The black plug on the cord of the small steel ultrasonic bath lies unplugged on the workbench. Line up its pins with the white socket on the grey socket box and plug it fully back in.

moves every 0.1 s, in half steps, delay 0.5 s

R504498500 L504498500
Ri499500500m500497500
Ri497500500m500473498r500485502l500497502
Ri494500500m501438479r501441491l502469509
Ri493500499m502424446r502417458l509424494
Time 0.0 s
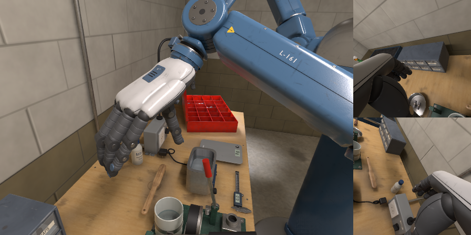C526 R507575484500600500414500449136t521485675i530648677m506649678r482650673l460647646e602435534 L487564340501600499586500551136t521516675i530351677m506351678r482350673l460353646e600541293

Rm503446439r503430425l510414454
Rm502477458r502469435l506446436
Rm501495484l501487452
Rm500498491r501500491l499502479
Rm500500493r501500497l501500495
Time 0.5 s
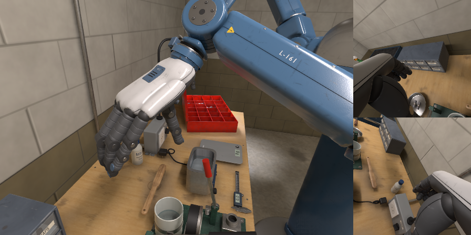C526 R507576484500600500414500449127t521485675i527648677m506616673r482625674l461638650e602435534 L487564340501600499586500551136t521516675i530351677m506351678r482350673l460353646e600541293

Rl501500497 L503496498
Rl501500497 L503492498
Re480498499 L504488500e496492505
L504486500e498486504
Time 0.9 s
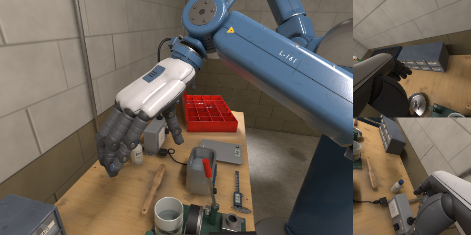C526 R507576484500600500414500449097t521484675i522643678m509562612r485557597l469554593e602435534 L487564340501600499586500551136t521516675i530351677m506351678r482350673l460353646e600541293

Re473490498 L504482500e496484505
Re470490498 L504480500e497484507
R503498501e468488499 L503476501e497480507
Re466486498 L502472499e496474505
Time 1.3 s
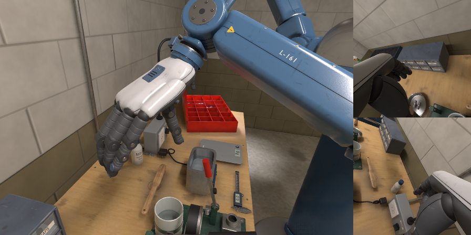C526 R507576484500600500414500449097t521484675i522643678m509562605r486557594l469555586e602435534 L487563340501600499586500551136t521516675i530351677m506351678r482350673l460353646e600541293

Re463486498 L503468498e496470505
Re460484497 L504466500e496468505
Re457482496 L504464500e496466505
Re456482497 L504460500e497464507
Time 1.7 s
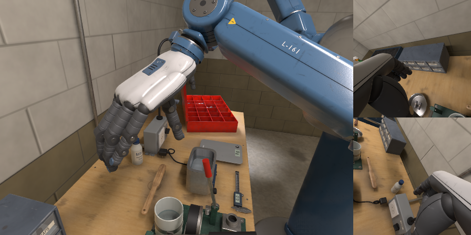C526 R507575484501600500414501449097t521484675i522643678m509562605r486557594l469555585e599433534 L487560340501600499586500551136t521516675i530351677m506351678r482350673l460353646e600537293

Re453482497 L504458500e497462507
Re451482498 L504456500e496460505
Re451482498 L504456500e496456505
R503498498e451484498 L503454498e496456505
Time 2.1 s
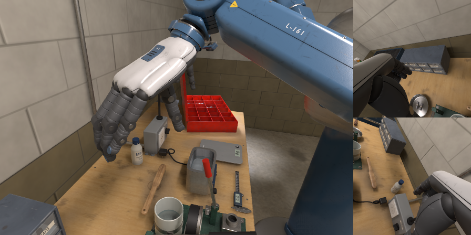C526 R507576485501600500414501449097t521484675i522643678m509562605r486557594l469555585e594429534 L487554340501600499586500551136t521516675i530351677m506351678r482350673l460353646e600531293

Re451486498 L503452498e495456508
R504498500e453486497 L504450500e495456508
Re454488499 L504450500e495456508
Re455490500 L504452500e495456508
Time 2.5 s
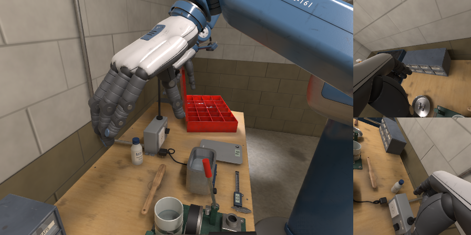C526 R507576484501600500414501449097t521484675i522643678m509562605r486557594l469555585e586424534 L487545340501600499586500551136t521516675i530351677m506351678r482350673l460353646e600523293

Re455490500 L504452500e495454508
Re455492500 L504452500e496454505
Re458494501 L504452500e496454505
Re460496500 L503454498e495456508
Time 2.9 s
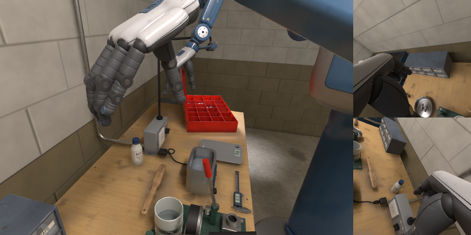C526 R507576484501600500414501449097t521484675i522643678m509562605r486557594l469555585e578420534 L487536340501600499586500551136t521516675i530351677m506351678r482350673l460353646e600513293

Re462496500 L503456498e495458508
Re463498502 L504458500e495460508
Re464498504 L504460500e497460507
Re463498502 L504460500e497460507
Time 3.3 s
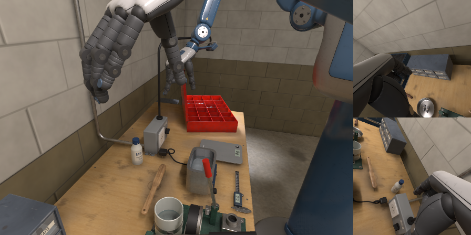C526 R507576484501600500414501449097t521484675i522643678m509562605r486557594l469555585e571416534 L487526340501600499586500551136t521516675i530351677m506351678r482350673l460353646e600504293

R503496501e468500502 L504464500e497464507
Re475502502 L504468500e497470507
Re481504503 L506470498e495474508
Re482502502 L504472500e495476508
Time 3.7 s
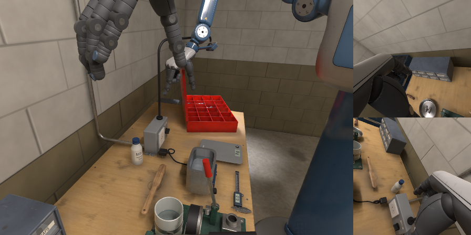C526 R507576484501600500414501449097t521484675i522643678m509562605r486557594l469555585e564414534 L487517340501600499586500551136t521516675i530351677m506351678r482350673l460353646e600494293

Re485504502 L503476498e495478508
Re487504501 L504480500e495482508
Re488504500 L504482500e495486508
R503494501 L504486500e495490508
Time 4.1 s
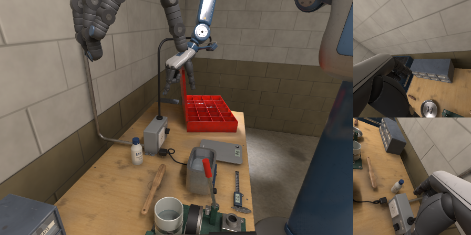C526 R507576484501600500414501449097t521484675i522643678m509562605r486557594l469555585e558413535 L487510340501600499586500551136t521516675i530351677m506351678r482350673l460353646e600487293

hold
R504496500
hold
hold
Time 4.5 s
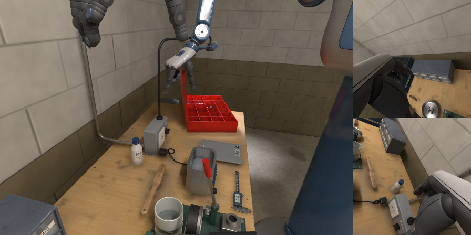C526 R507576484501600500414501449097t521484675i522643678m509562605r486557594l469555585e556412536 L487505340501600499586500551136t521516675i530351677m506351678r482350673l460353646e600482293

hold
hold
R503498498
R504500495501498502500
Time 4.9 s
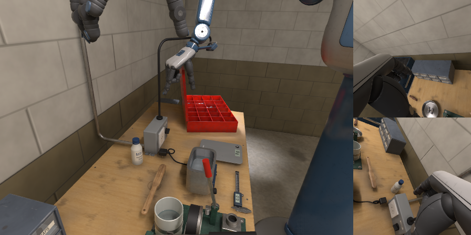C526 R507576484500600500414500449097t521484675i522643678m509562605r486557594l469555585e556412536 L487504340501600499586500551136t521516675i530351677m506351678r482350673l460353646e600481293

R502502492499498503500e494518509
R502502489499498503500e498524515
R501504487499496503500e496526517
R502506485499494506500e495528515
R500506481499494506500e496534517
R500510478499496506500e497538521
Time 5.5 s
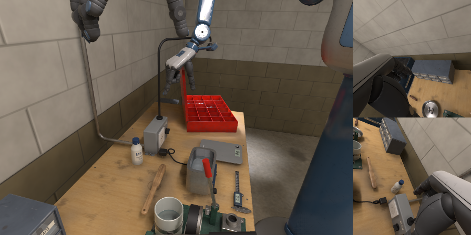C526 R507576484500600500415500448097t521484675i522643678m509562605r486557594l469555585e555413536 L487504340501600499586500551136t521516675i530351677m506351678r482350673l460353646e600481293

R499508477500494507500e498542523
R501510476500494507500e500546526
R498510475500494507500e501550528
R497510473501492509500e502554529
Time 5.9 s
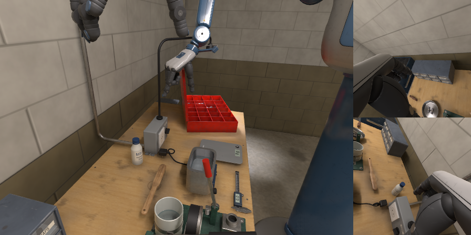C526 R506578481497600500416497445097t521484675i522643678m509562605r486557594l469555585e555416539 L487504340501600499586500551136t521516675i530351677m506351678r482350673l460353646e600481293

R498512475501492509500e504558528
R499512472499494510500e505560530
R499512472502494511500e508568531
R497510473502494511500e511570531
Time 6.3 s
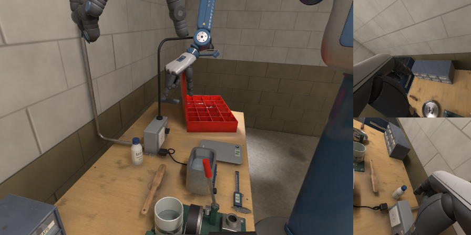C526 R505581476493600500419494442097t521484675i522643678m509562605r486557594l469555585e555424544 L487504340501600499586500551136t521516675i530351677m506351678r482350673l460353646e600481293

R497512473502494511500e514574534
R497510473504492510500e515574531
R499510477504494510500e519578530
R498510478504494510500e521578529
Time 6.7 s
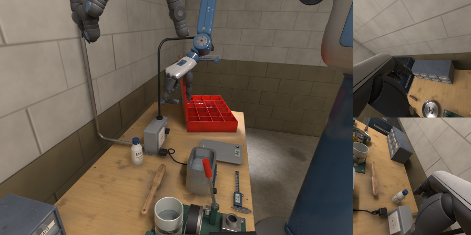C526 R504584470487599500423490438097t521484675i522643678m509562605r486557594l469555585e557434549 L487504340501600499586500551136t521516675i530351677m506351678r482350673l460353646e600481293

R499510479505494508500e524584527
R500508481507494507500e526584526
R501508483507494507500e532584524
R503508486506494506500
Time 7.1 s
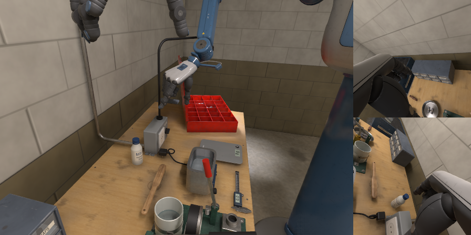C526 R502587465480598502427487433097t521484675i522643678m509562605r486557594l469555585e559448556 L487504340501600499586500551136t521516675i530351677m506351678r482350673l460353646e600481293

R504510488506492506500
R505508490508492505500e539588516
R504506491508494505500e543590515
R507508493507492503500e545588511
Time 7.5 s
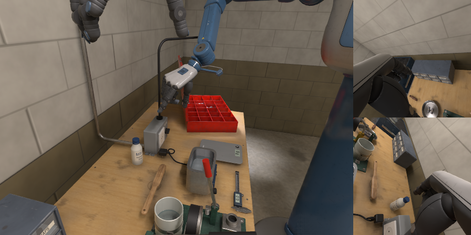C526 R500590460474596506431486429097t521484675i522643678m509562605r486557594l469555585e564463561 L487504340501600499586500551136t521516675i530351677m506351678r482350673l460353646e600481293

R508508495507492503500e544586505
R510508494508492502500e544586503
R511506495508490502500e544582498
R511506495506490501500e543574496
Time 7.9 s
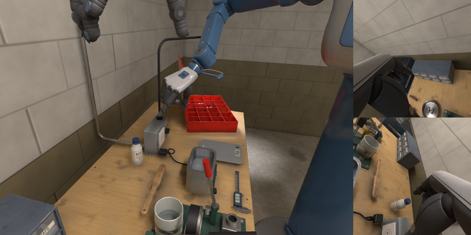C526 R500592458471595510435488425097t521484675i522643678m509562605r486557594l469555585e570478565 L487504340501600499586500551136t521516675i530351677m506351678r482350673l460353646e600481293

R512508497504490500500e541570493
R513508499506490498500e541570490
R513506499504488500500e542568487
R515504498504488500500e541562486
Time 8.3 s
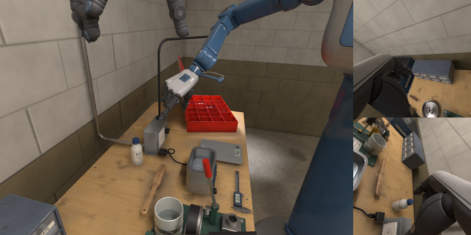C526 R501595456469594514440492421097t521484675i522643678m509562605r486557594l469555585e579495567 L487504340501600499586500551136t521516675i530351677m506351678r482350673l460353646e600481293

R516506499504490500500e537558483
R515504498503490501500e536556482
R515506498503488501500e534552483
R516504499503488501500e533548481
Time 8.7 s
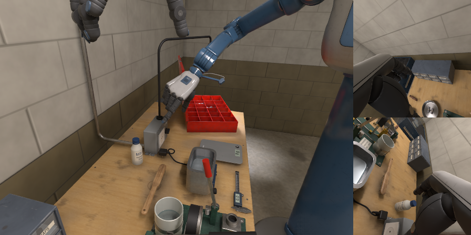C526 R503597456468594515446496416097t521484675i522643678m509562605r486557594l469555585e589510566 L487504340501600499586500551136t521516675i530351677m506351678r482350673l460353646e600481293

R513502499503490501500e530544481
R513502499500490500500e528540480
R513502499500490500500e526538481
R513504501500490500500e524534482
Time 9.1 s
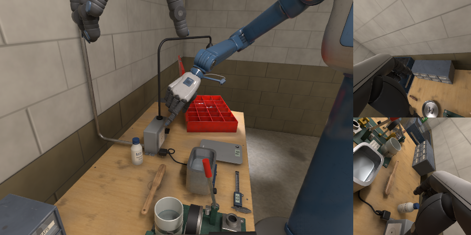C526 R505598456467593515454498411097t521484675i522643678m509562605r486557594l469555585e599523563 L487504340501600499586500551136t521516675i530351677m506351678r482350673l460353646e600481293

R512502500501492502500e521530482
R512500500501494502500e517528482
R511500498500494500500e514524484
R509500499498494501500e512522485
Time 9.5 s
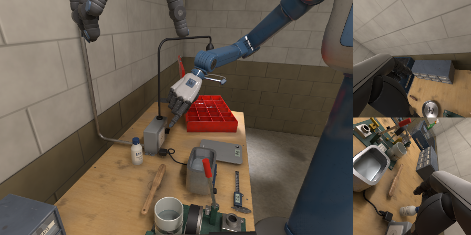C526 R508599455466593513462499408097t521484675i522643678m509562605r486557594l469555585e608532560 L487504340501600499586500551136t521516675i530351677m506351678r482350673l460353646e600481293

R507498500498494501500e509518487
R507500500e505514490
R506498498500498500500e501510490
R506498498501498502500e499508491
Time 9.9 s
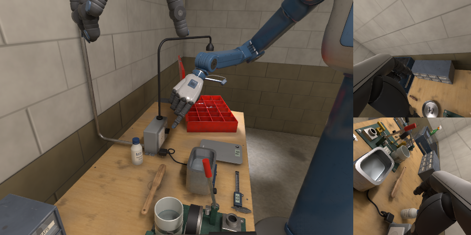C526 R509600455464593511467499406097t521484675i522643678m509562605r486557594l469555585e614538557 L487504340501600499586500551136t521516675i530351677m506351678r482350673l460353646e600481293

Re497506495
hold
hold
hold
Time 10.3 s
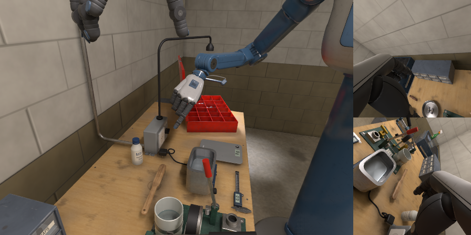C526 R510600455464593509471498404097t521484675i522643678m509562605r486557594l469555585e618541555 L487503340501600499586500551136t521516675i530351677m506351678r482350673l460353646e600481293

hold
hold
R506496498
hold
R504496500
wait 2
R502500499t500502501i499500500
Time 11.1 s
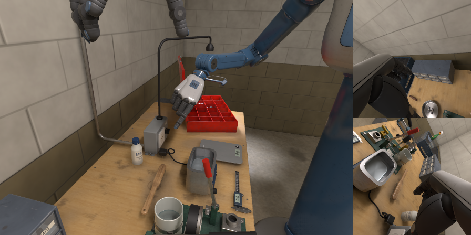C526 R511601455463593509471498404097t521484675i522643678m509562605r486557594l469555585e619542554 L487504340501600499586500551136t521516675i530351677m506351678r482350673l460353646e600481293

R499502498t500505501i500497500
R496508498500498500500t500508501i500494500
R494512499t500510501i500491500
R490516499t500511501i500490500
R489518498i500490500
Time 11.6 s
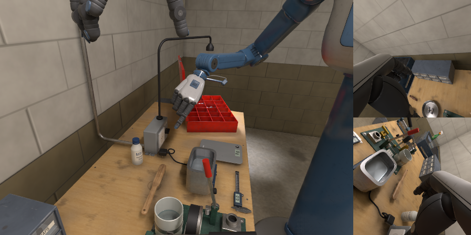C526 R511600455463593509471498404097t521484675i522643678m509562605r486557594l469555585e619542554 L487504340501600499586500551136t521516675i530351677m506351678r482350673l460353646e600481293

R487520499501498502500i500490500
R489520498t500502498i500490500
R489518498t500505499i500489500
R489518498498498501500t500509500i500489500
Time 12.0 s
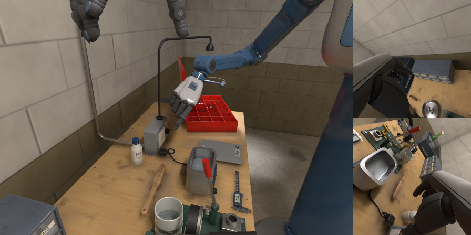C526 R509603455463593509472498404083t521493677i522634678m509562605r486557594l469555585e618542554 L487504340501600499586500551136t521516675i530351677m506351678r482350673l460353646e600481293

R487518499t500510500i500489500
R487520499501498502500t500511500i500490500e484512486
R487520499t500511500i500490500
R488520496501498502500t500511500i500494500
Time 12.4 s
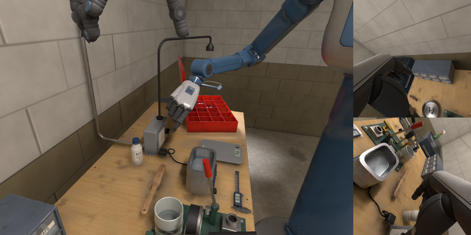C526 R506608455463592509473499404069t522501677i522621678m509562605r486557594l469555585e615543552 L486504340501600499586500551136t521516675i530351677m506351678r482350673l460353646e600481293

R486518497t500511500i500495500
R487520499499498503500t500511500
R490520499t500499500
R491520496501498502500t501510498i501487497m500500498r500500498l501501498
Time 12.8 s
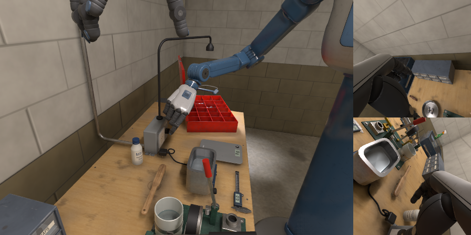C526 R502613454462592509475499403050t522514677i522607678m509562605r486557594l469555585e613545551 L487504340501600499586500551136t521516675i530351677m506351678r482350673l460353646e600481293

R489518498t500501500i499500500m500500501r499500500l501501500
R490520499500498500500t500505500m500500501
R490520499t500507499i500497499m500501500r500501500l500500499
R490520499499498503500t500502500i500502500m500501500r500500501l500499500
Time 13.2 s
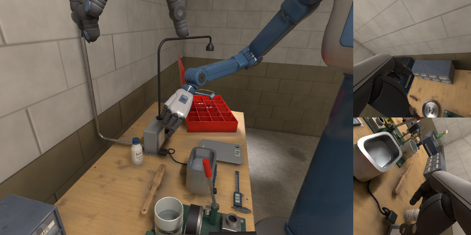C526 R499618454461592508476499403033t522527677i522602678m509562605r486557594l469555585e610546549 L486504340501600499586500551136t521516675i530351677m506351678r482350673l460353646e600481293

R494522499501496502500
R494522499501496502500m500500501r500500501l500500501
R493518500
R497516499
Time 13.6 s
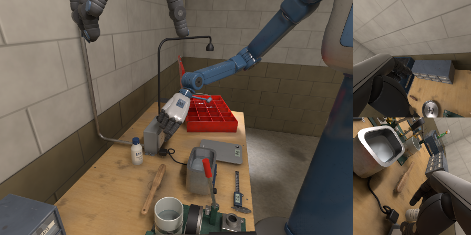C526 R496623454461592508477499403029t522530676i522600678m509562606r485557594l470556585e607547547 L487504340501600499586500551136t521516675i530351677m506351678r482350673l460353646e600481293

R500510500501498502500
R502504499
R502500499
hold
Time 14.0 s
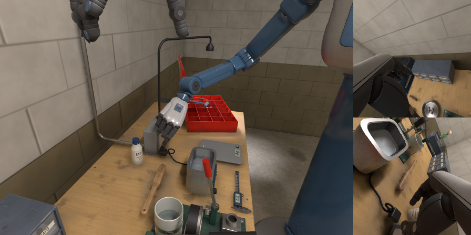C526 R493628454460591508479500402029t522532676i522601678m509562605r486557594l469555585e605548546 L487504340501600499586500551136t521516675i530351677m506351678r482350673l460353646e600481293

hold
hold
R502506499
R501516497e498514482
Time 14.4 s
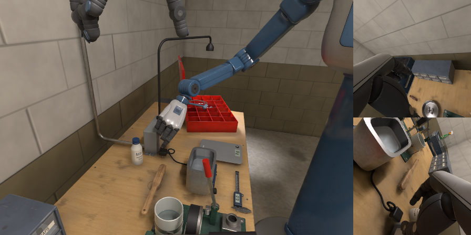C526 R493630454459591508480500402029t522532676i522601678m509562606r486557594l469555585e604548545 L487504340501600499586500551136t521516675i530351677m506351678r482350673l460353646e600481293

R499532498
R494542499499500503500
R494546502
R494540502t500502500i500498500
R497526499t500505500i500495500
R500512500
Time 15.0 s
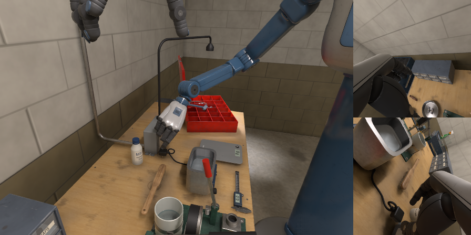C526 R492632453460591508480500402029t522532676i522601678m509562606r486557594l469555585e604549544 L487504340501600499586500551136t521516675i530351677m506351678r482350673l460353646e600481293

Rt499504500i499495500
Rt499504500i499495500
Rt500503500i500495500
R502498499t500504500i500494500
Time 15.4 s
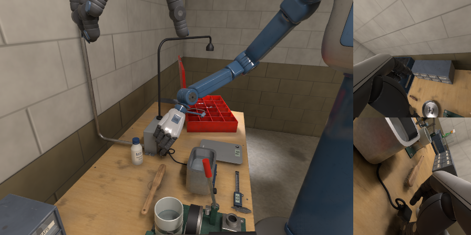C526 R490642453459591508480499402028t522532676i522601678m509562606r486557594l469555585e603552540 L486504340501600499586500551136t521516675i530351677m506351678r482350673l460353646e600481293

Rt501500500i500497499
Rt501509498i501490497m500500498r500500497l501500498
Rt502518495i503481494m500499495r500500496l501501496
Rt502525493i504476493r500500496
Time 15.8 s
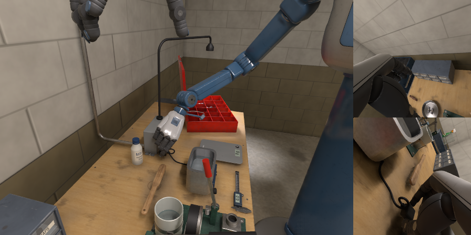C526 R490644454459591508480499402020t521538676i521595678m509562605r486557594l469555585e603552540 L487504340501600499586500551136t521516675i530351677m506351678r482350673l460353646e600481293

Rm500500495r500500496l501501496
Rt502524493i503476492m500500495r500500496l501501496
R504496500t502522494i503479493r500500496
R506496498t502519495i502482494m500500496r500501496l500501497
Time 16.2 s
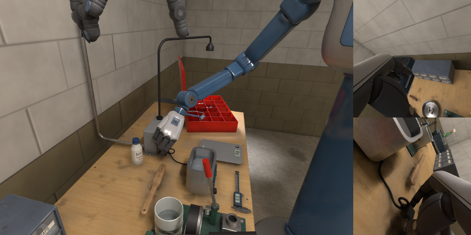C526 R490644453459591508480499402017t521539677i522592678m509562605r486557594l469555584e603553539 L487504340501600499586500551136t521516675i530351677m506351678r482350673l460353646e600481293

R509498499t501516496i502484496m500500496r500501496l500501497
R511498498t501515496i501486496m500500496r500501496l500501497
R513498499t501514497i502487497m500500496r500501496l500501497
R514500496498500494500t502513497i502487497m500501497l500501497
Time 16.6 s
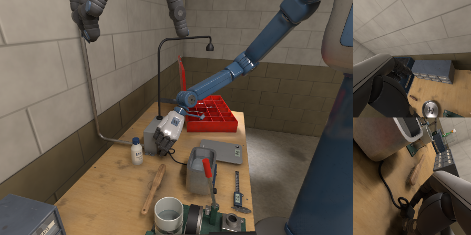C526 R490644453459591508480499402015t521540676i522591678m509562598r486557588l470557579e603553539 L487504340501600499586500551136t521516675i530351677m506351678r482350673l460353646e600481293

R514500496499502487500t502512497i502488497m500501497r499502498
R515500498497504481500m500502498
R518500495495506477500t502511498r499502499
R517500494494508475500i501489497
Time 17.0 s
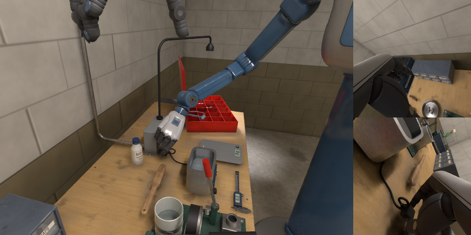C526 R491644453459591508480499402016t521540676i521591678m509562593r486558583l470558575e603553540 L486504340501600499586500551136t521516675i530351677m506351678r482350673l460353646e600481293

R516500495494508475500
R514500496494508475500r500501499
R514500496494508475500t504511498i501490498
R514500496492508477500
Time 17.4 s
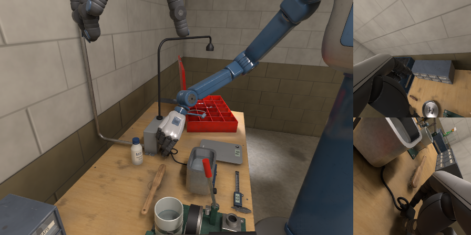C526 R494644453466594507479500402017t520540676i521592678m509563589r486560580l469559572e602552540 L487504340501600499586500551136t521516675i530351677m506351678r482350673l460353646e600481293

R514500496492510477500t505511498
R514498496491510475500
R514498496492508477500
R512498497493508481500
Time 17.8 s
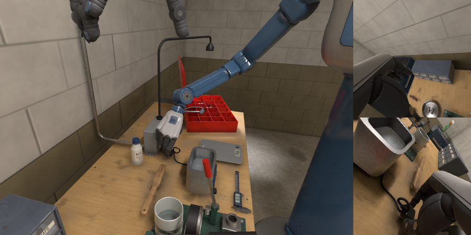C526 R497645452483598504473500404017t519539676i521591678m509564589r486561580l469559572e598551539 L486504340501600499586500551136t521516675i530351677m506351678r482350673l460353646e600481293

R508496495493506485500
R505496497
Rt504512497i501491497
hold
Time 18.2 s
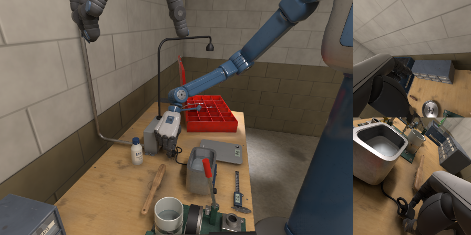C526 R500645451500600499467500406018t519539677i521591678m509564589r486561579l469559572e595551537 L487504340501600499586500551136t521516675i530351677m506351678r482350673l460353646e600481293

hold
hold
R506498501503498505500t503515497i502487497m500500501r500500501l500500501
R508496505505496511500t504526492i504476492m500499502l501499502
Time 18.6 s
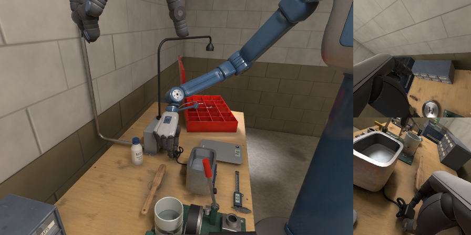C526 R502645451511599495463499407018t520539677i521591678m509564589r486561579l469559572e593552536 L486504340501600499586500551136t521516675i530351677m506351678r482350673l460353646e600481293

R508494509508494521500t505536487i506466487l501500501
R508490512511490529500t505536487i506465487m499500500 L506496498
R510492512512488533500m500501499r499500499e531498518
R510494512510490534500t504535488l500500499
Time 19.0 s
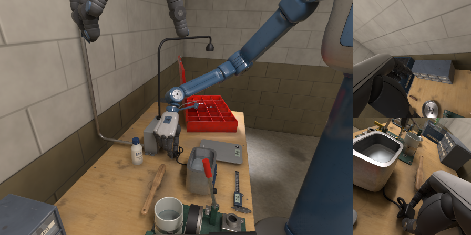C526 R502645451511599495463499407017t521539676i521591678m509564589r486561579l469559572e593552536 L487504340501600499586500551136t521516675i530351677m506351678r482350673l460353646e600481293

R510496512510490534500i506464486
R509496513511490536500
R509498513509490537500
R509500511509490537500
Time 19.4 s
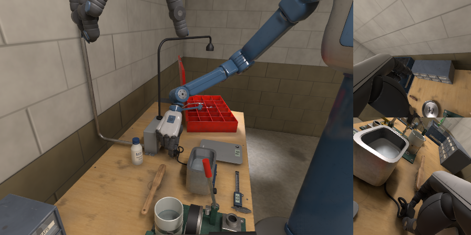C526 R502644453497600501468500405015t522541676i521591678m509563590r486561581l469559573e597550540 L486504340501600499586500551136t521516675i530351677m506351678r482350673l460353646e600481293

R509500511508490535500
R511502510508490535500
R511504510507492536500t502535487r500501499
R512506507507492536500
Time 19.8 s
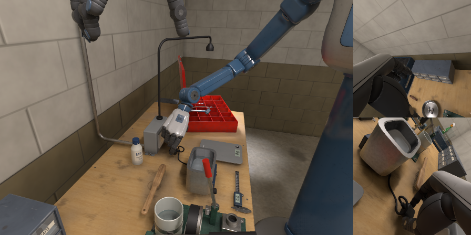C526 R502643456472596507476500403015t523541676i521592678m509564589r485561580l469559572e606549544 L487503340501600499586500551136t521516675i530351677m506351678r482350673l460353646e600481293

R510508508507492536500
R509508506505492535500
R508508505503494527500t501535488
R507504503503496519500
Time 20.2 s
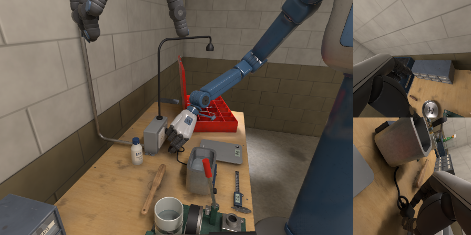C526 R502643459447584509483500401015t523541676i521592678m509564589r485561580l469559572e617551546 L487504340501600499586500551136t521516675i530351677m506351678r482350673l460353646e600481293

hold
R504500500
hold
R503498501500498500500
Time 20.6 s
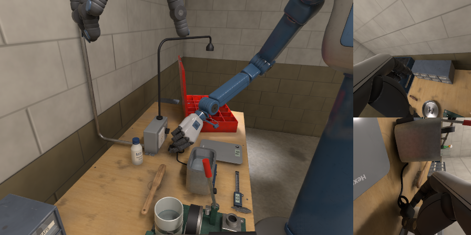C526 R502644460427568508489500401015t523541676i521592678m509564589r485561579l469559572e628553544 L487503340501600499586500551136t521516675i530351677m506351678r482350673l460353646e600481293

hold
hold
hold
R503498498t500532489i506466487
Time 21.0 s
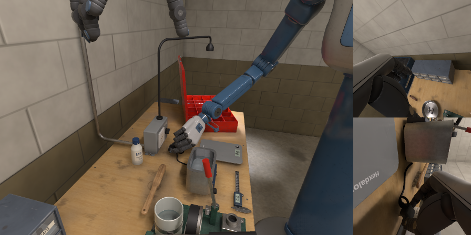C526 R502645460421561508490500400015t523541676i521592678m509564589r485561579l469559572e631555543 L487504340501600499586500551136t521516675i530351677m506351678r482350673l460353646e600481293

R503500498501500497500t500528491i506470490
R506502498501500494500t500525492i505472491
R509502499499500491500t500523493i504474492
R509502499499500487500t500522494i502475492
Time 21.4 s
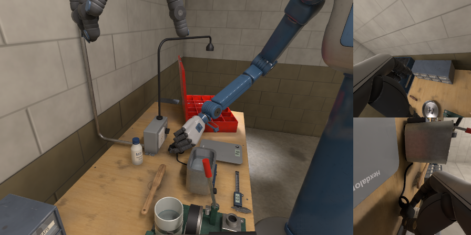C526 R502645461421561507491500400015t523541676i521592678m509564589r485561579l469559572e630554544 L487504340501600499586500551136t521516675i530351677m506351678r482350673l460353646e600481293

R506500498498500482500t501521494i503476492
R503498498498504475500t502520494i504477493
R503498498498506471500i504478493e453486509
R504498495496506467500t504519495
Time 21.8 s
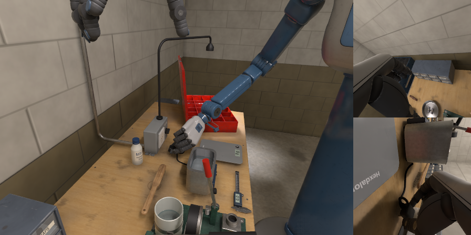C526 R502645460423563507491500400015t521541676i523592678m509564589r485561579l469559572e629554544 L487503340501600499586500551136t521516675i530351677m506351678r482350673l460353646e600481293

R505498497495506465500e438480511
R502500496496508464500i503479494
R502500496496506467500
R503500498498504478500i503480494
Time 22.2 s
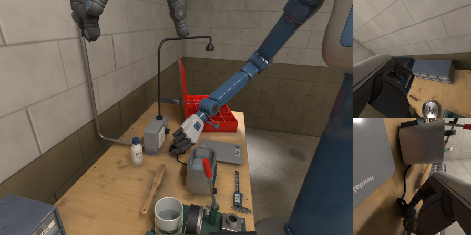C526 R504646460431572507490500401016t519541676i521592678m509564589r485561579l469559572e624551547 L487503340501600499586500551136t521516675i530351677m506351678r482350673l460353646e600481293

hold
hold
hold
R504502500498502485500
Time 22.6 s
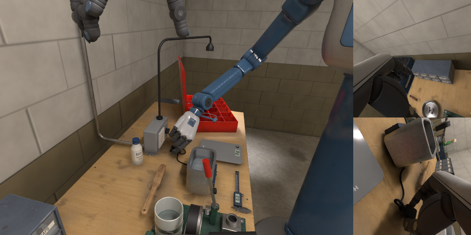C526 R504646459452587508484500401016t519540676i521591678m509564589r485561579l469559572e612546549 L487504340501600499586500551136t521516675i530351677m506351678r482350673l460353646e600481293

R503502498493506471500
R499502498493508464500
R501504497492508462500
R501504497492508462500
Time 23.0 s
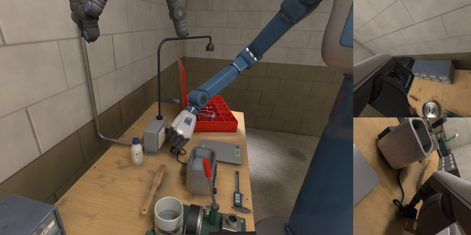C526 R504646459458590508483500402016t519541676i521592678m509564589r485561579l469559572e610545550 L487504340501600499586500551136t521516675i530351677m506351678r482350673l460353646e600481293

R503504498491508463500t505519495
R503506498491510463500
R503506498491508468500
R504504500494504480500
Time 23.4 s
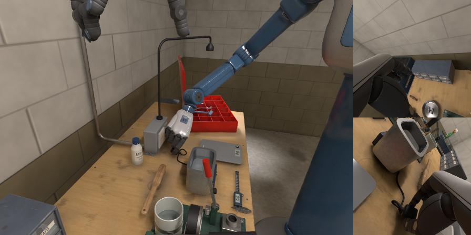C526 R505646459473596506479500402016t519540676i521591678m509564589r485561579l469559572e602542550 L487503340501600499586500551136t521516675i530351677m506351678r482350673l460353646e600481293

R506504498
hold
hold
R509496499501500502500t504525493i504476493l501500501
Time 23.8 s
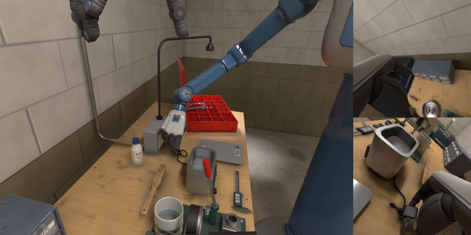C526 R506646458498600501473500404016t520540676i521591678m509564589r485561579l469559572e593542547 L487504340501600499586500551136t521516675i530351677m506351678r482350673l460353646e600481293

R510488501502500506500t506540486i507462485m500500501r500500501
R511476502504502514500t507548480i509454479
R509466504507502522500t506548479i509453478
R510462505508500528500m500500499r500500499
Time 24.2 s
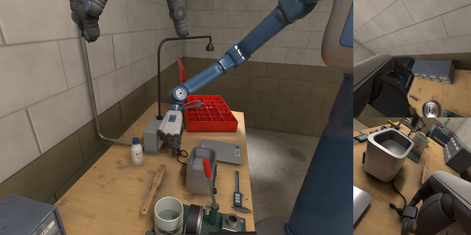C526 R506646458507600498471500404016t521540676i521591678m509564589r485561579l469559572e591543545 L487504340501600499586500551136t521516675i530351677m506351678r482350673l460353646e600481293

R515466505511500531500t506547480i509452478l500500499
R514472507512500533500
R511476510510500534500
R509482511510500534500
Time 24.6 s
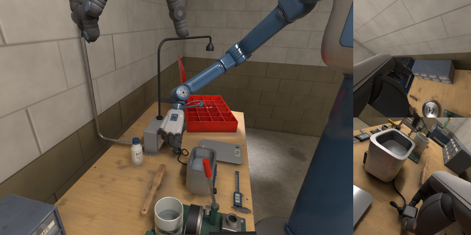C526 R507644459502600500471500404015t522541676i521591678m510564590r486561580l469559573e593541548 L486504340501600499586500551136t521516675i530351677m506351678r482350673l460353646e600481293

R508486512512500533500
R504490514512500533500
R502496515512500533500
R500500514513500535500
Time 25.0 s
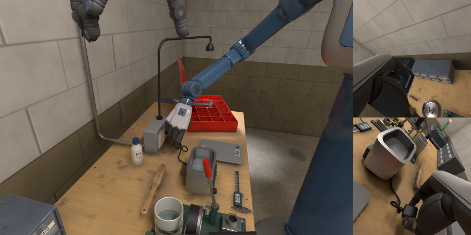C526 R507637460480598506470500405014t522542676i522592678m510564589r486561580l468559572e601536555 L487503340501600499586500551136t521516675i530351677m506351678r482350673l460353646e600481293

R497504514513500535500
R493510514513500535500
R487514513513500535500
R486514511511500531500
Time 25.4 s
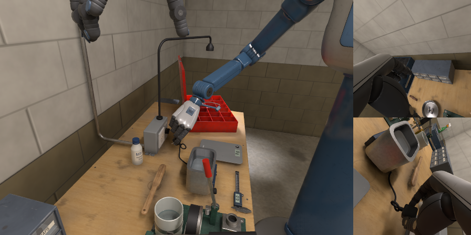C526 R507634463457589513470499405014t523542676i522592678m510564589r486561579l468559572e617542554 L487504340501600499586500551136t521516675i530351677m506351678r482350673l460353646e600481293

R487514509508500528500t501546480i509451477
R490510506507502519500
R493506504506502513500
hold
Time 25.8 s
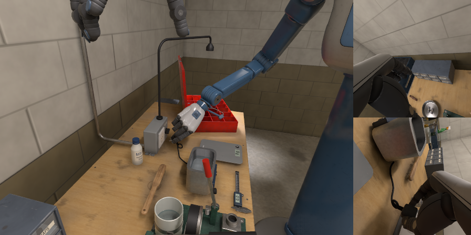C526 R504634466437575519470499404014t524542676i522592678m510564589r486561579l468559572e634552546 L487503340501600499586500551136t521516675i530351677m506351678r482350673l460353646e600481293

R499500503
Rt499546480
hold
hold
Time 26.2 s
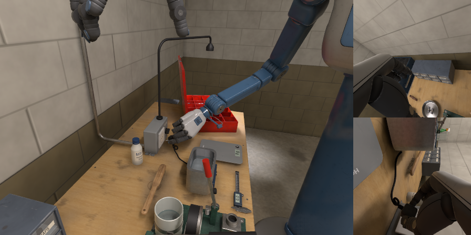C526 R501637468424561523470499405014t526542676i521592678m510564589r486561579l468559572e644560536 L487504340501600499586500551136t521516675i530351677m506351678r482350673l460353646e600481293

R500492504501500497500
R499484506499500491500t498546480
R498474508496500483500
R496464509496500479500
R496458512494500475500
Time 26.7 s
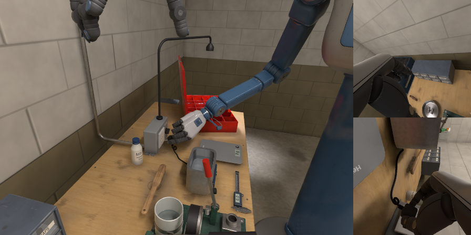C526 R500637468422558524470499405014t526542676i521592678m510564589r486561579l468559572e645561534 L487504340501600499586500551136t521516675i530351677m506351678r482350673l460353646e600481293

R498454511493500474500t497546480
R498454511494500473500e420434561
R498454511495500477500
R499454510495500482500
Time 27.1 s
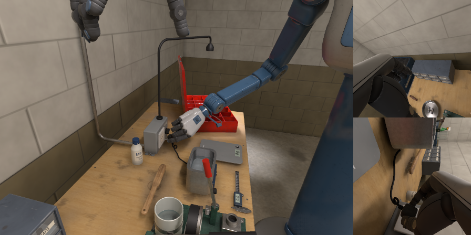C526 R500635469426564523470499405014t525543676i521592678m510564589r486561579l468559572e641558539 L487504340501600499586500551136t521516675i530351677m506351678r482350673l460353646e600481293

R502460511498498485500t497545480i510449476
R501468509501498490500
R500478507501500494500
R499486506501500497500
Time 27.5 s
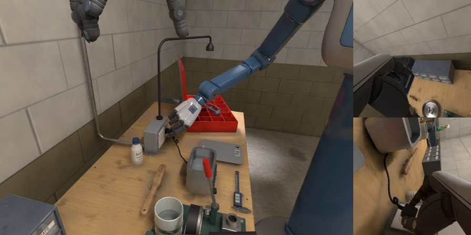C526 R500627471439577519470500405014t525543676i521592678m510564589r486561579l468559572e627545553 L486504340501600499586500551136t521516675i530351677m506351678r482350673l460353646e600481293

Rt496544481
hold
hold
R500492504499504498500
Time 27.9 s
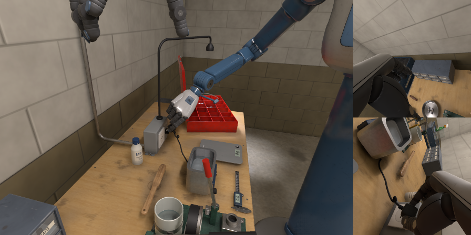C526 R501621472448584517470501405014t525543676i521593678m510564589r486561579l468559572e619535560 L487504340501600499586500551136t521516675i530351677m506351678r482350673l460353646e600481293

R497488507497512495500t495544481
R495484508494520494500
R494482506494522494500
R495482508494522494500
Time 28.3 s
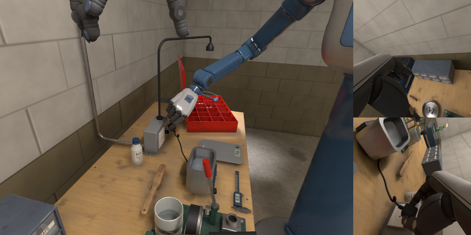C526 R500620473449584516470500405014t525544676i521593678m510564589r486561579l468559572e618533561 L487504340501600499586500551136t521516675i530351677m506351678r482350673l460353646e600481293

R494482506491520494500
R493482507491520494500
R493482507494522494500
R494482509494522494500t496544481i510447475
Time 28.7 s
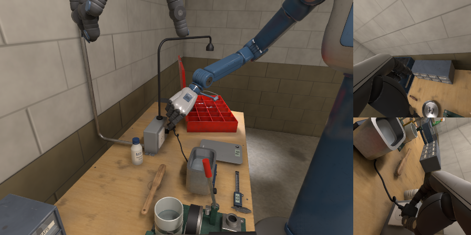C526 R500619474453586517462498407014t524544676i521593678m510564589r486561579l468559572e621537559 L487504340501600499586500551136t521516675i530351677m506351678r482350673l460353646e600481293

R495482508494522494500
R495482508494520494500
R493480507492520495500
R494484506496512498500
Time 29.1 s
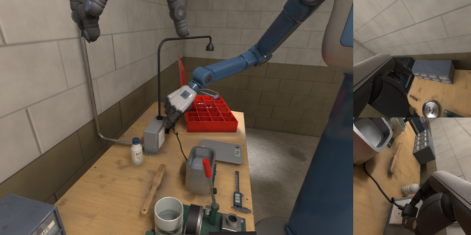C526 R499617475460590518448494415014t523544676i521593678m510564589r486561579l468559572e625544554 L487504340501600499586500551136t521516675i530351677m506351678r482350673l460353646e600481293

hold
hold
hold
R501490502500500500500
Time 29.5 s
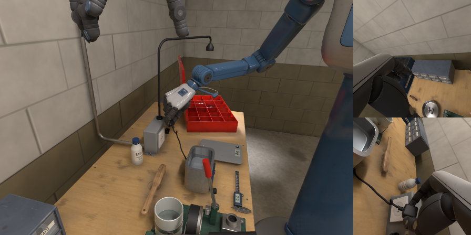C526 R498615476468593519435492425014t520544675i522593678m510564589r486561579l468559572e629550548 L487504340501600499586500551136t521516675i530351677m506351678r482350673l460353646e600481293

Rt502543482
hold
hold
R502492499t504543482i508448475
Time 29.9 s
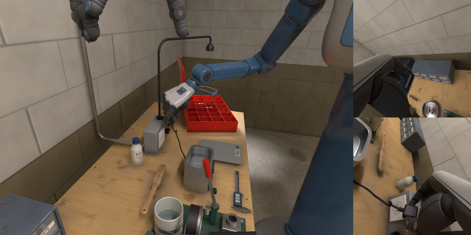C526 R498614477470594518431492428014t518544675i522593678m510564589r486561579l468559572e630552545 L487504340501600499586500551136t521516675i530351677m506351678r482350673l460353646e600481293

R503494498504498502500
R506498494506496506500
R511506491508490509500
R516512488513486513500t505543482
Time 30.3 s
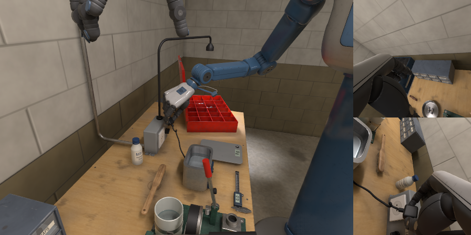C526 R498614477470594518430492429013t517544675i522593678m510564589r486561579l468559572e630552546 L487504340501600499586500551136t521516675i530351677m506351678r482350673l460353646e600481293

R517518486516482518500
R516522485517480520500t508543482
R516526485518480521500
R515526486518480521500
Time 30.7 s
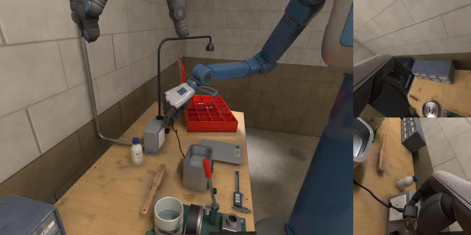C526 R498615476468593520431492428013t517544675i524593678m510564589r486561579l468559572e630553545 L486504340501600499586500551136t521516675i530351677m506351678r482350673l460353646e600481293

R515526486520480520500
R511526488520480520500t510543482
R510528489518478521500
R508528490518478521500
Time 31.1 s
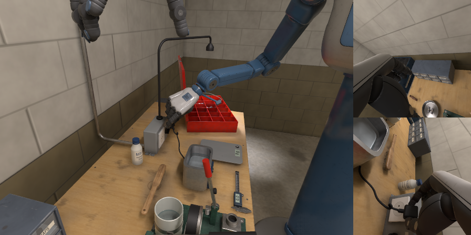C526 R500619474454585525441492419013t515544675i524593678m510564589r486561579l468559572e635553544 L487504340501600499586500551136t521516675i530351677m506351678r482350673l460353646e600481293

R508530490518480521500
R505528492518480521500t510544482i507449476
R503526493517480520500
R501526497517480520500t511544482
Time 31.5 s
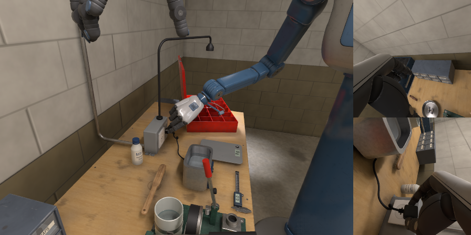C526 R501624472438573529455497411013t516544675i524593678m510564589r486561579l468559572e640555542 L487504340501600499586500551136t521516675i530351677m506351678r482350673l460353646e600481293

R499524498515482516500
R499520498513486513500
R498514497507492507500
R499508498503496505500
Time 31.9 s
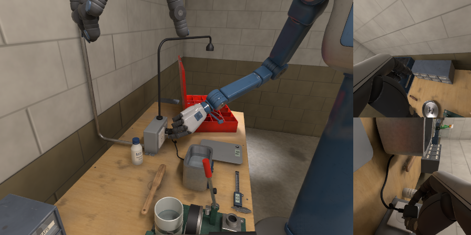C526 R500630470423557527469504405013t516544675i524593678m510564589r486561579l468559572e644558539 L487504340501600499586500551136t521516675i530351677m506351678r482350673l460353646e600481293

hold
Rt510545481
hold
R504498500
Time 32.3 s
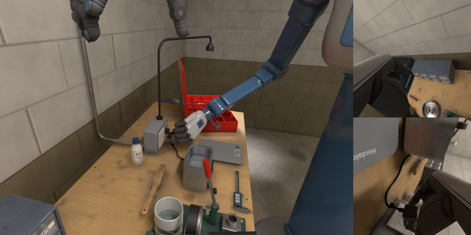C526 R499635469413544523480512403014t518543676i522593678m510564589r486561579l468559572e644559536 L487504340501600499586500551136t521516675i530351677m506351678r482350673l460353646e600481293

hold
R502500499493502500500
R502500499484504501500
R501500502476506503500
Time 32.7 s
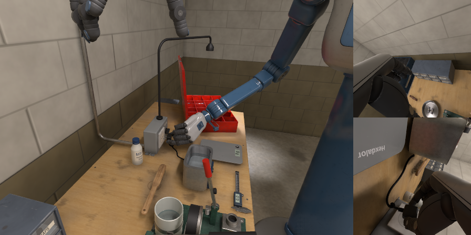C526 R499636469412541522482513402014t519543676i522593678m510564589r486561579l468559572e644560535 L487504340501600499586500551136t521516675i530351677m506351678r482350673l460353646e600481293

R499500503472508504500
R495502503479506504500
R492500503488502503500
R490498504
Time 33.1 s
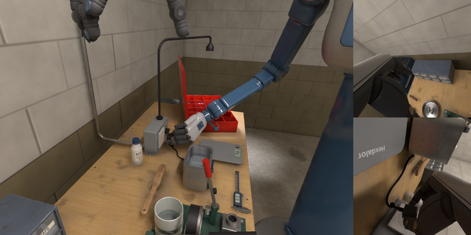C526 R499636469412542522481511402014t520543676i522593678m510564589r486561579l468559572e645560535 L487504340501600499586500551136t521516675i530351677m506351678r482350673l460353646e600481293

R488496503t510545481
R489498502500502500500
R493498500
R494496502
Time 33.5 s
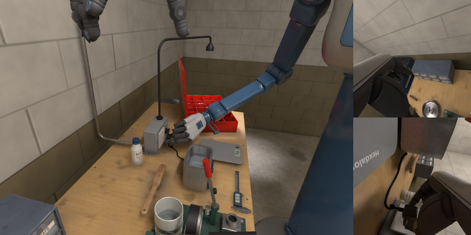C526 R498637469412544518477494403014t520543676i522593678m510564589r486561579l468559572e648563530 L487503340501600499586500551136t521516675i530351677m506351678r482350673l460353646e600481293

hold
hold
hold
R489498502
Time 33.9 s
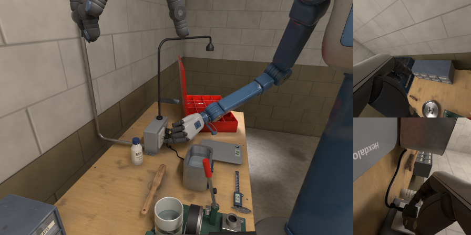C526 R495637470412544517477492403014t520543676i522593678m510564589r486561579l468559572e646563530 L487504340501600499586500551136t521516675i530351677m506351678r482350673l460353646e600481293

R482498505
R474496507
R471498507
R472496508t506546480i508451477
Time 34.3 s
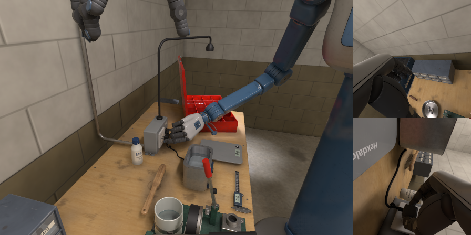C526 R495637470412544518476492403014t521543676i522593678m510564589r486561579l468559572e646563530 L487503340501600499586500551136t521516675i530351677m506351678r482350673l460353646e600481293

R468496509
R465498508
R469498508
R468498509
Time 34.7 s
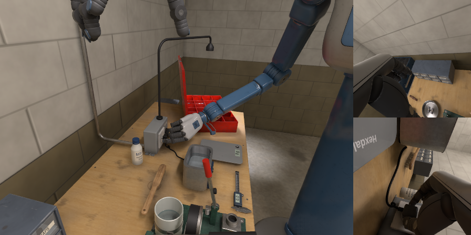C526 R493637470412544518476492403014t521543676i522593678m510564589r486561579l468559572e644564530 L487503340501600499586500551136t521516675i530351677m506351678r482350673l460353646e600481293

R466498510
R463498509
hold
hold
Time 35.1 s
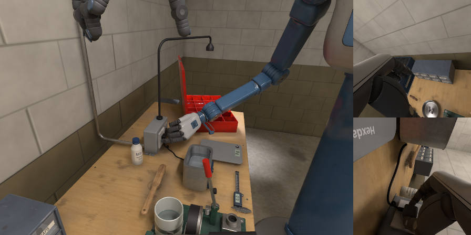C526 R492637471412545518476492403014t521543675i523593678m510564589r486561579l468559572e642563531 L487503340501600499586500551136t521516675i530351677m506351678r482350673l460353646e599481294

hold
R478498507
R492498503
R503498501
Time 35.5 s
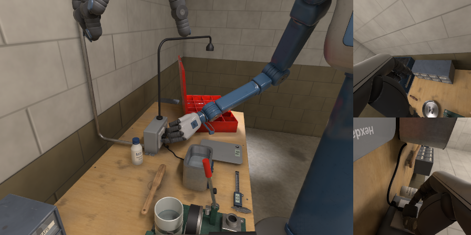C526 R492637471413545519476492403014t521543675i523593678m510564589r486561579l468559572e642564531 L487503340501600499586500551136t521516675i530351677m506351678r482350673l460353646e599481294

R506498498
R506496498
R506496498
R506496498
hold
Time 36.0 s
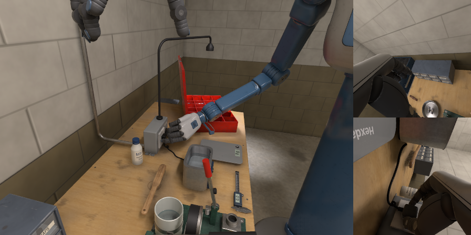C526 R492637471412544518476492403014t520543675i523593678m510564589r486561579l468559572e642564530 L487504340501600499586500551136t521516675i530351677m506351678r482350673l460353646e599481294

Rt506535487i506461485
Rt502512497i502486497
R502496499t501500500i501500500
Rt501500500i501501500
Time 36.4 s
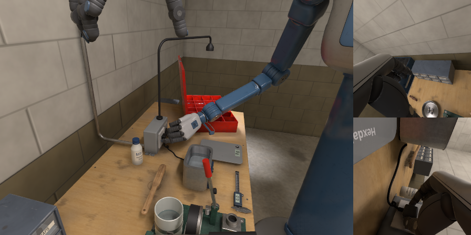C526 R492637471412544518476492403014t519543675i522593678m510564589r486561579l468559572e643564530 L486504340501600499586500551136t521516675i530351677m506351678r482350673l460353646e600481293

R504496500t500500499
R506496498t500500499i500500499
R512492497t500498499i500502499
R525486494t501492500i500506499m500499505r500499502l501498503
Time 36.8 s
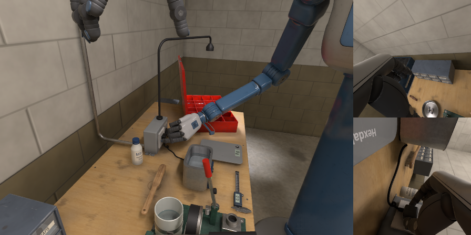C526 R492637471412544518476492403015t519542676i522593678m510564589r486561579l468559572e644564530 L487504340501600499586500551136t521516675i530351677m506351678r482350673l460353646e600481293

R535480492t502488501i500510500m500499508r500499505l501498505
R546466490t501491501i499507500m499499508r500498505l502496506
R551448487t501496501i499502500m499500509r500498509l501498507
R551432487m499500508r500500506l500500505
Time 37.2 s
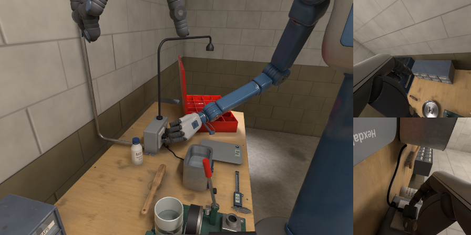C526 R493637470412544518476492403018t519540675i522595678m510564589r486561579l468559572e644564530 L487504340501600499586500551136t521516675i530351677m506351678r482350673l460353646e600481293

R545418488m500499506r500501505l500501504
R535416492t500501500m500500503r500500503l501500503
R526422493m500500502l501500502
R516440495r500499502l501500502
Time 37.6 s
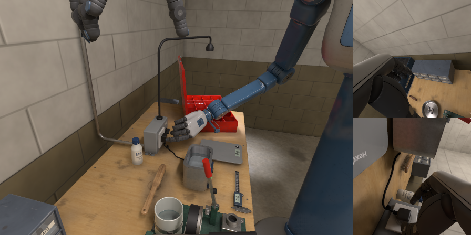C526 R500631469412544518476492403033t521529676i522604678m509562597r486559585l470555578e650562531 L487504340501600499586500551136t521516675i530351677m506351678r482350673l460353646e600481293

R510460496r500499502
R504482500
R502492499
hold
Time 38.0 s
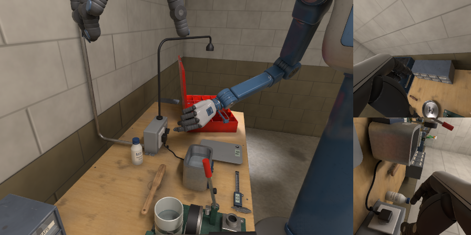C526 R509615467412544518476492403032t521529676i521604678m509562604r486559592l470555583e659556537 L487503340501600499586500551136t521516675i530351677m506351678r482350673l460353646e600481293

hold
R504498500
hold
hold
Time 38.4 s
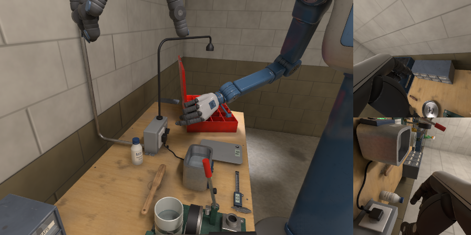C526 R510608466412544518476492403032t521530676i521604678m509562605r486557594l470556585e661552540 L487504340501600499586500551136t521516675i530351677m506351678r482350673l460353646e600481293

hold
hold
hold
hold
hold
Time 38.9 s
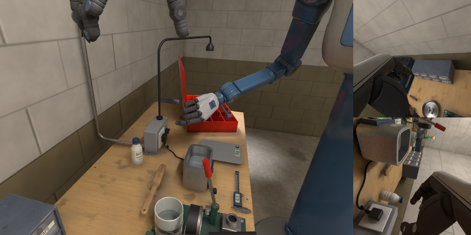C526 R510608466412544518476492403032t521530676i521604678m509562605r486557594l470556585e661553540 L487504340501600499586500551136t521516675i530351677m506351678r482350673l460353646e600481293

hold
hold
hold
hold
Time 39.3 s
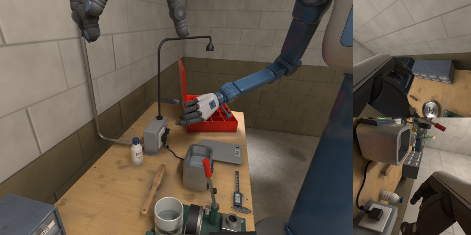C526 R510608466412544518476492403032t521530676i521604678m509562605r486557594l470556585e661553540 L487504340501600499586500551136t521516675i530351677m506351678r482350673l460353646e600481293

hold
hold
hold
hold
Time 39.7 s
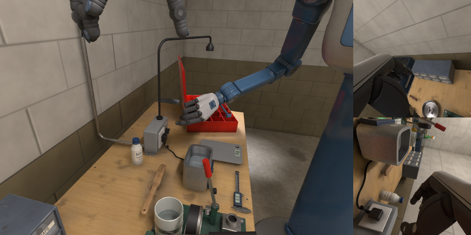C526 R510608466412544518476492403032t521530676i521604678m509562605r486557594l470556585e661553540 L487504340501600499586500551136t521516675i530351677m506351678r482350673l460353646e600481293

done
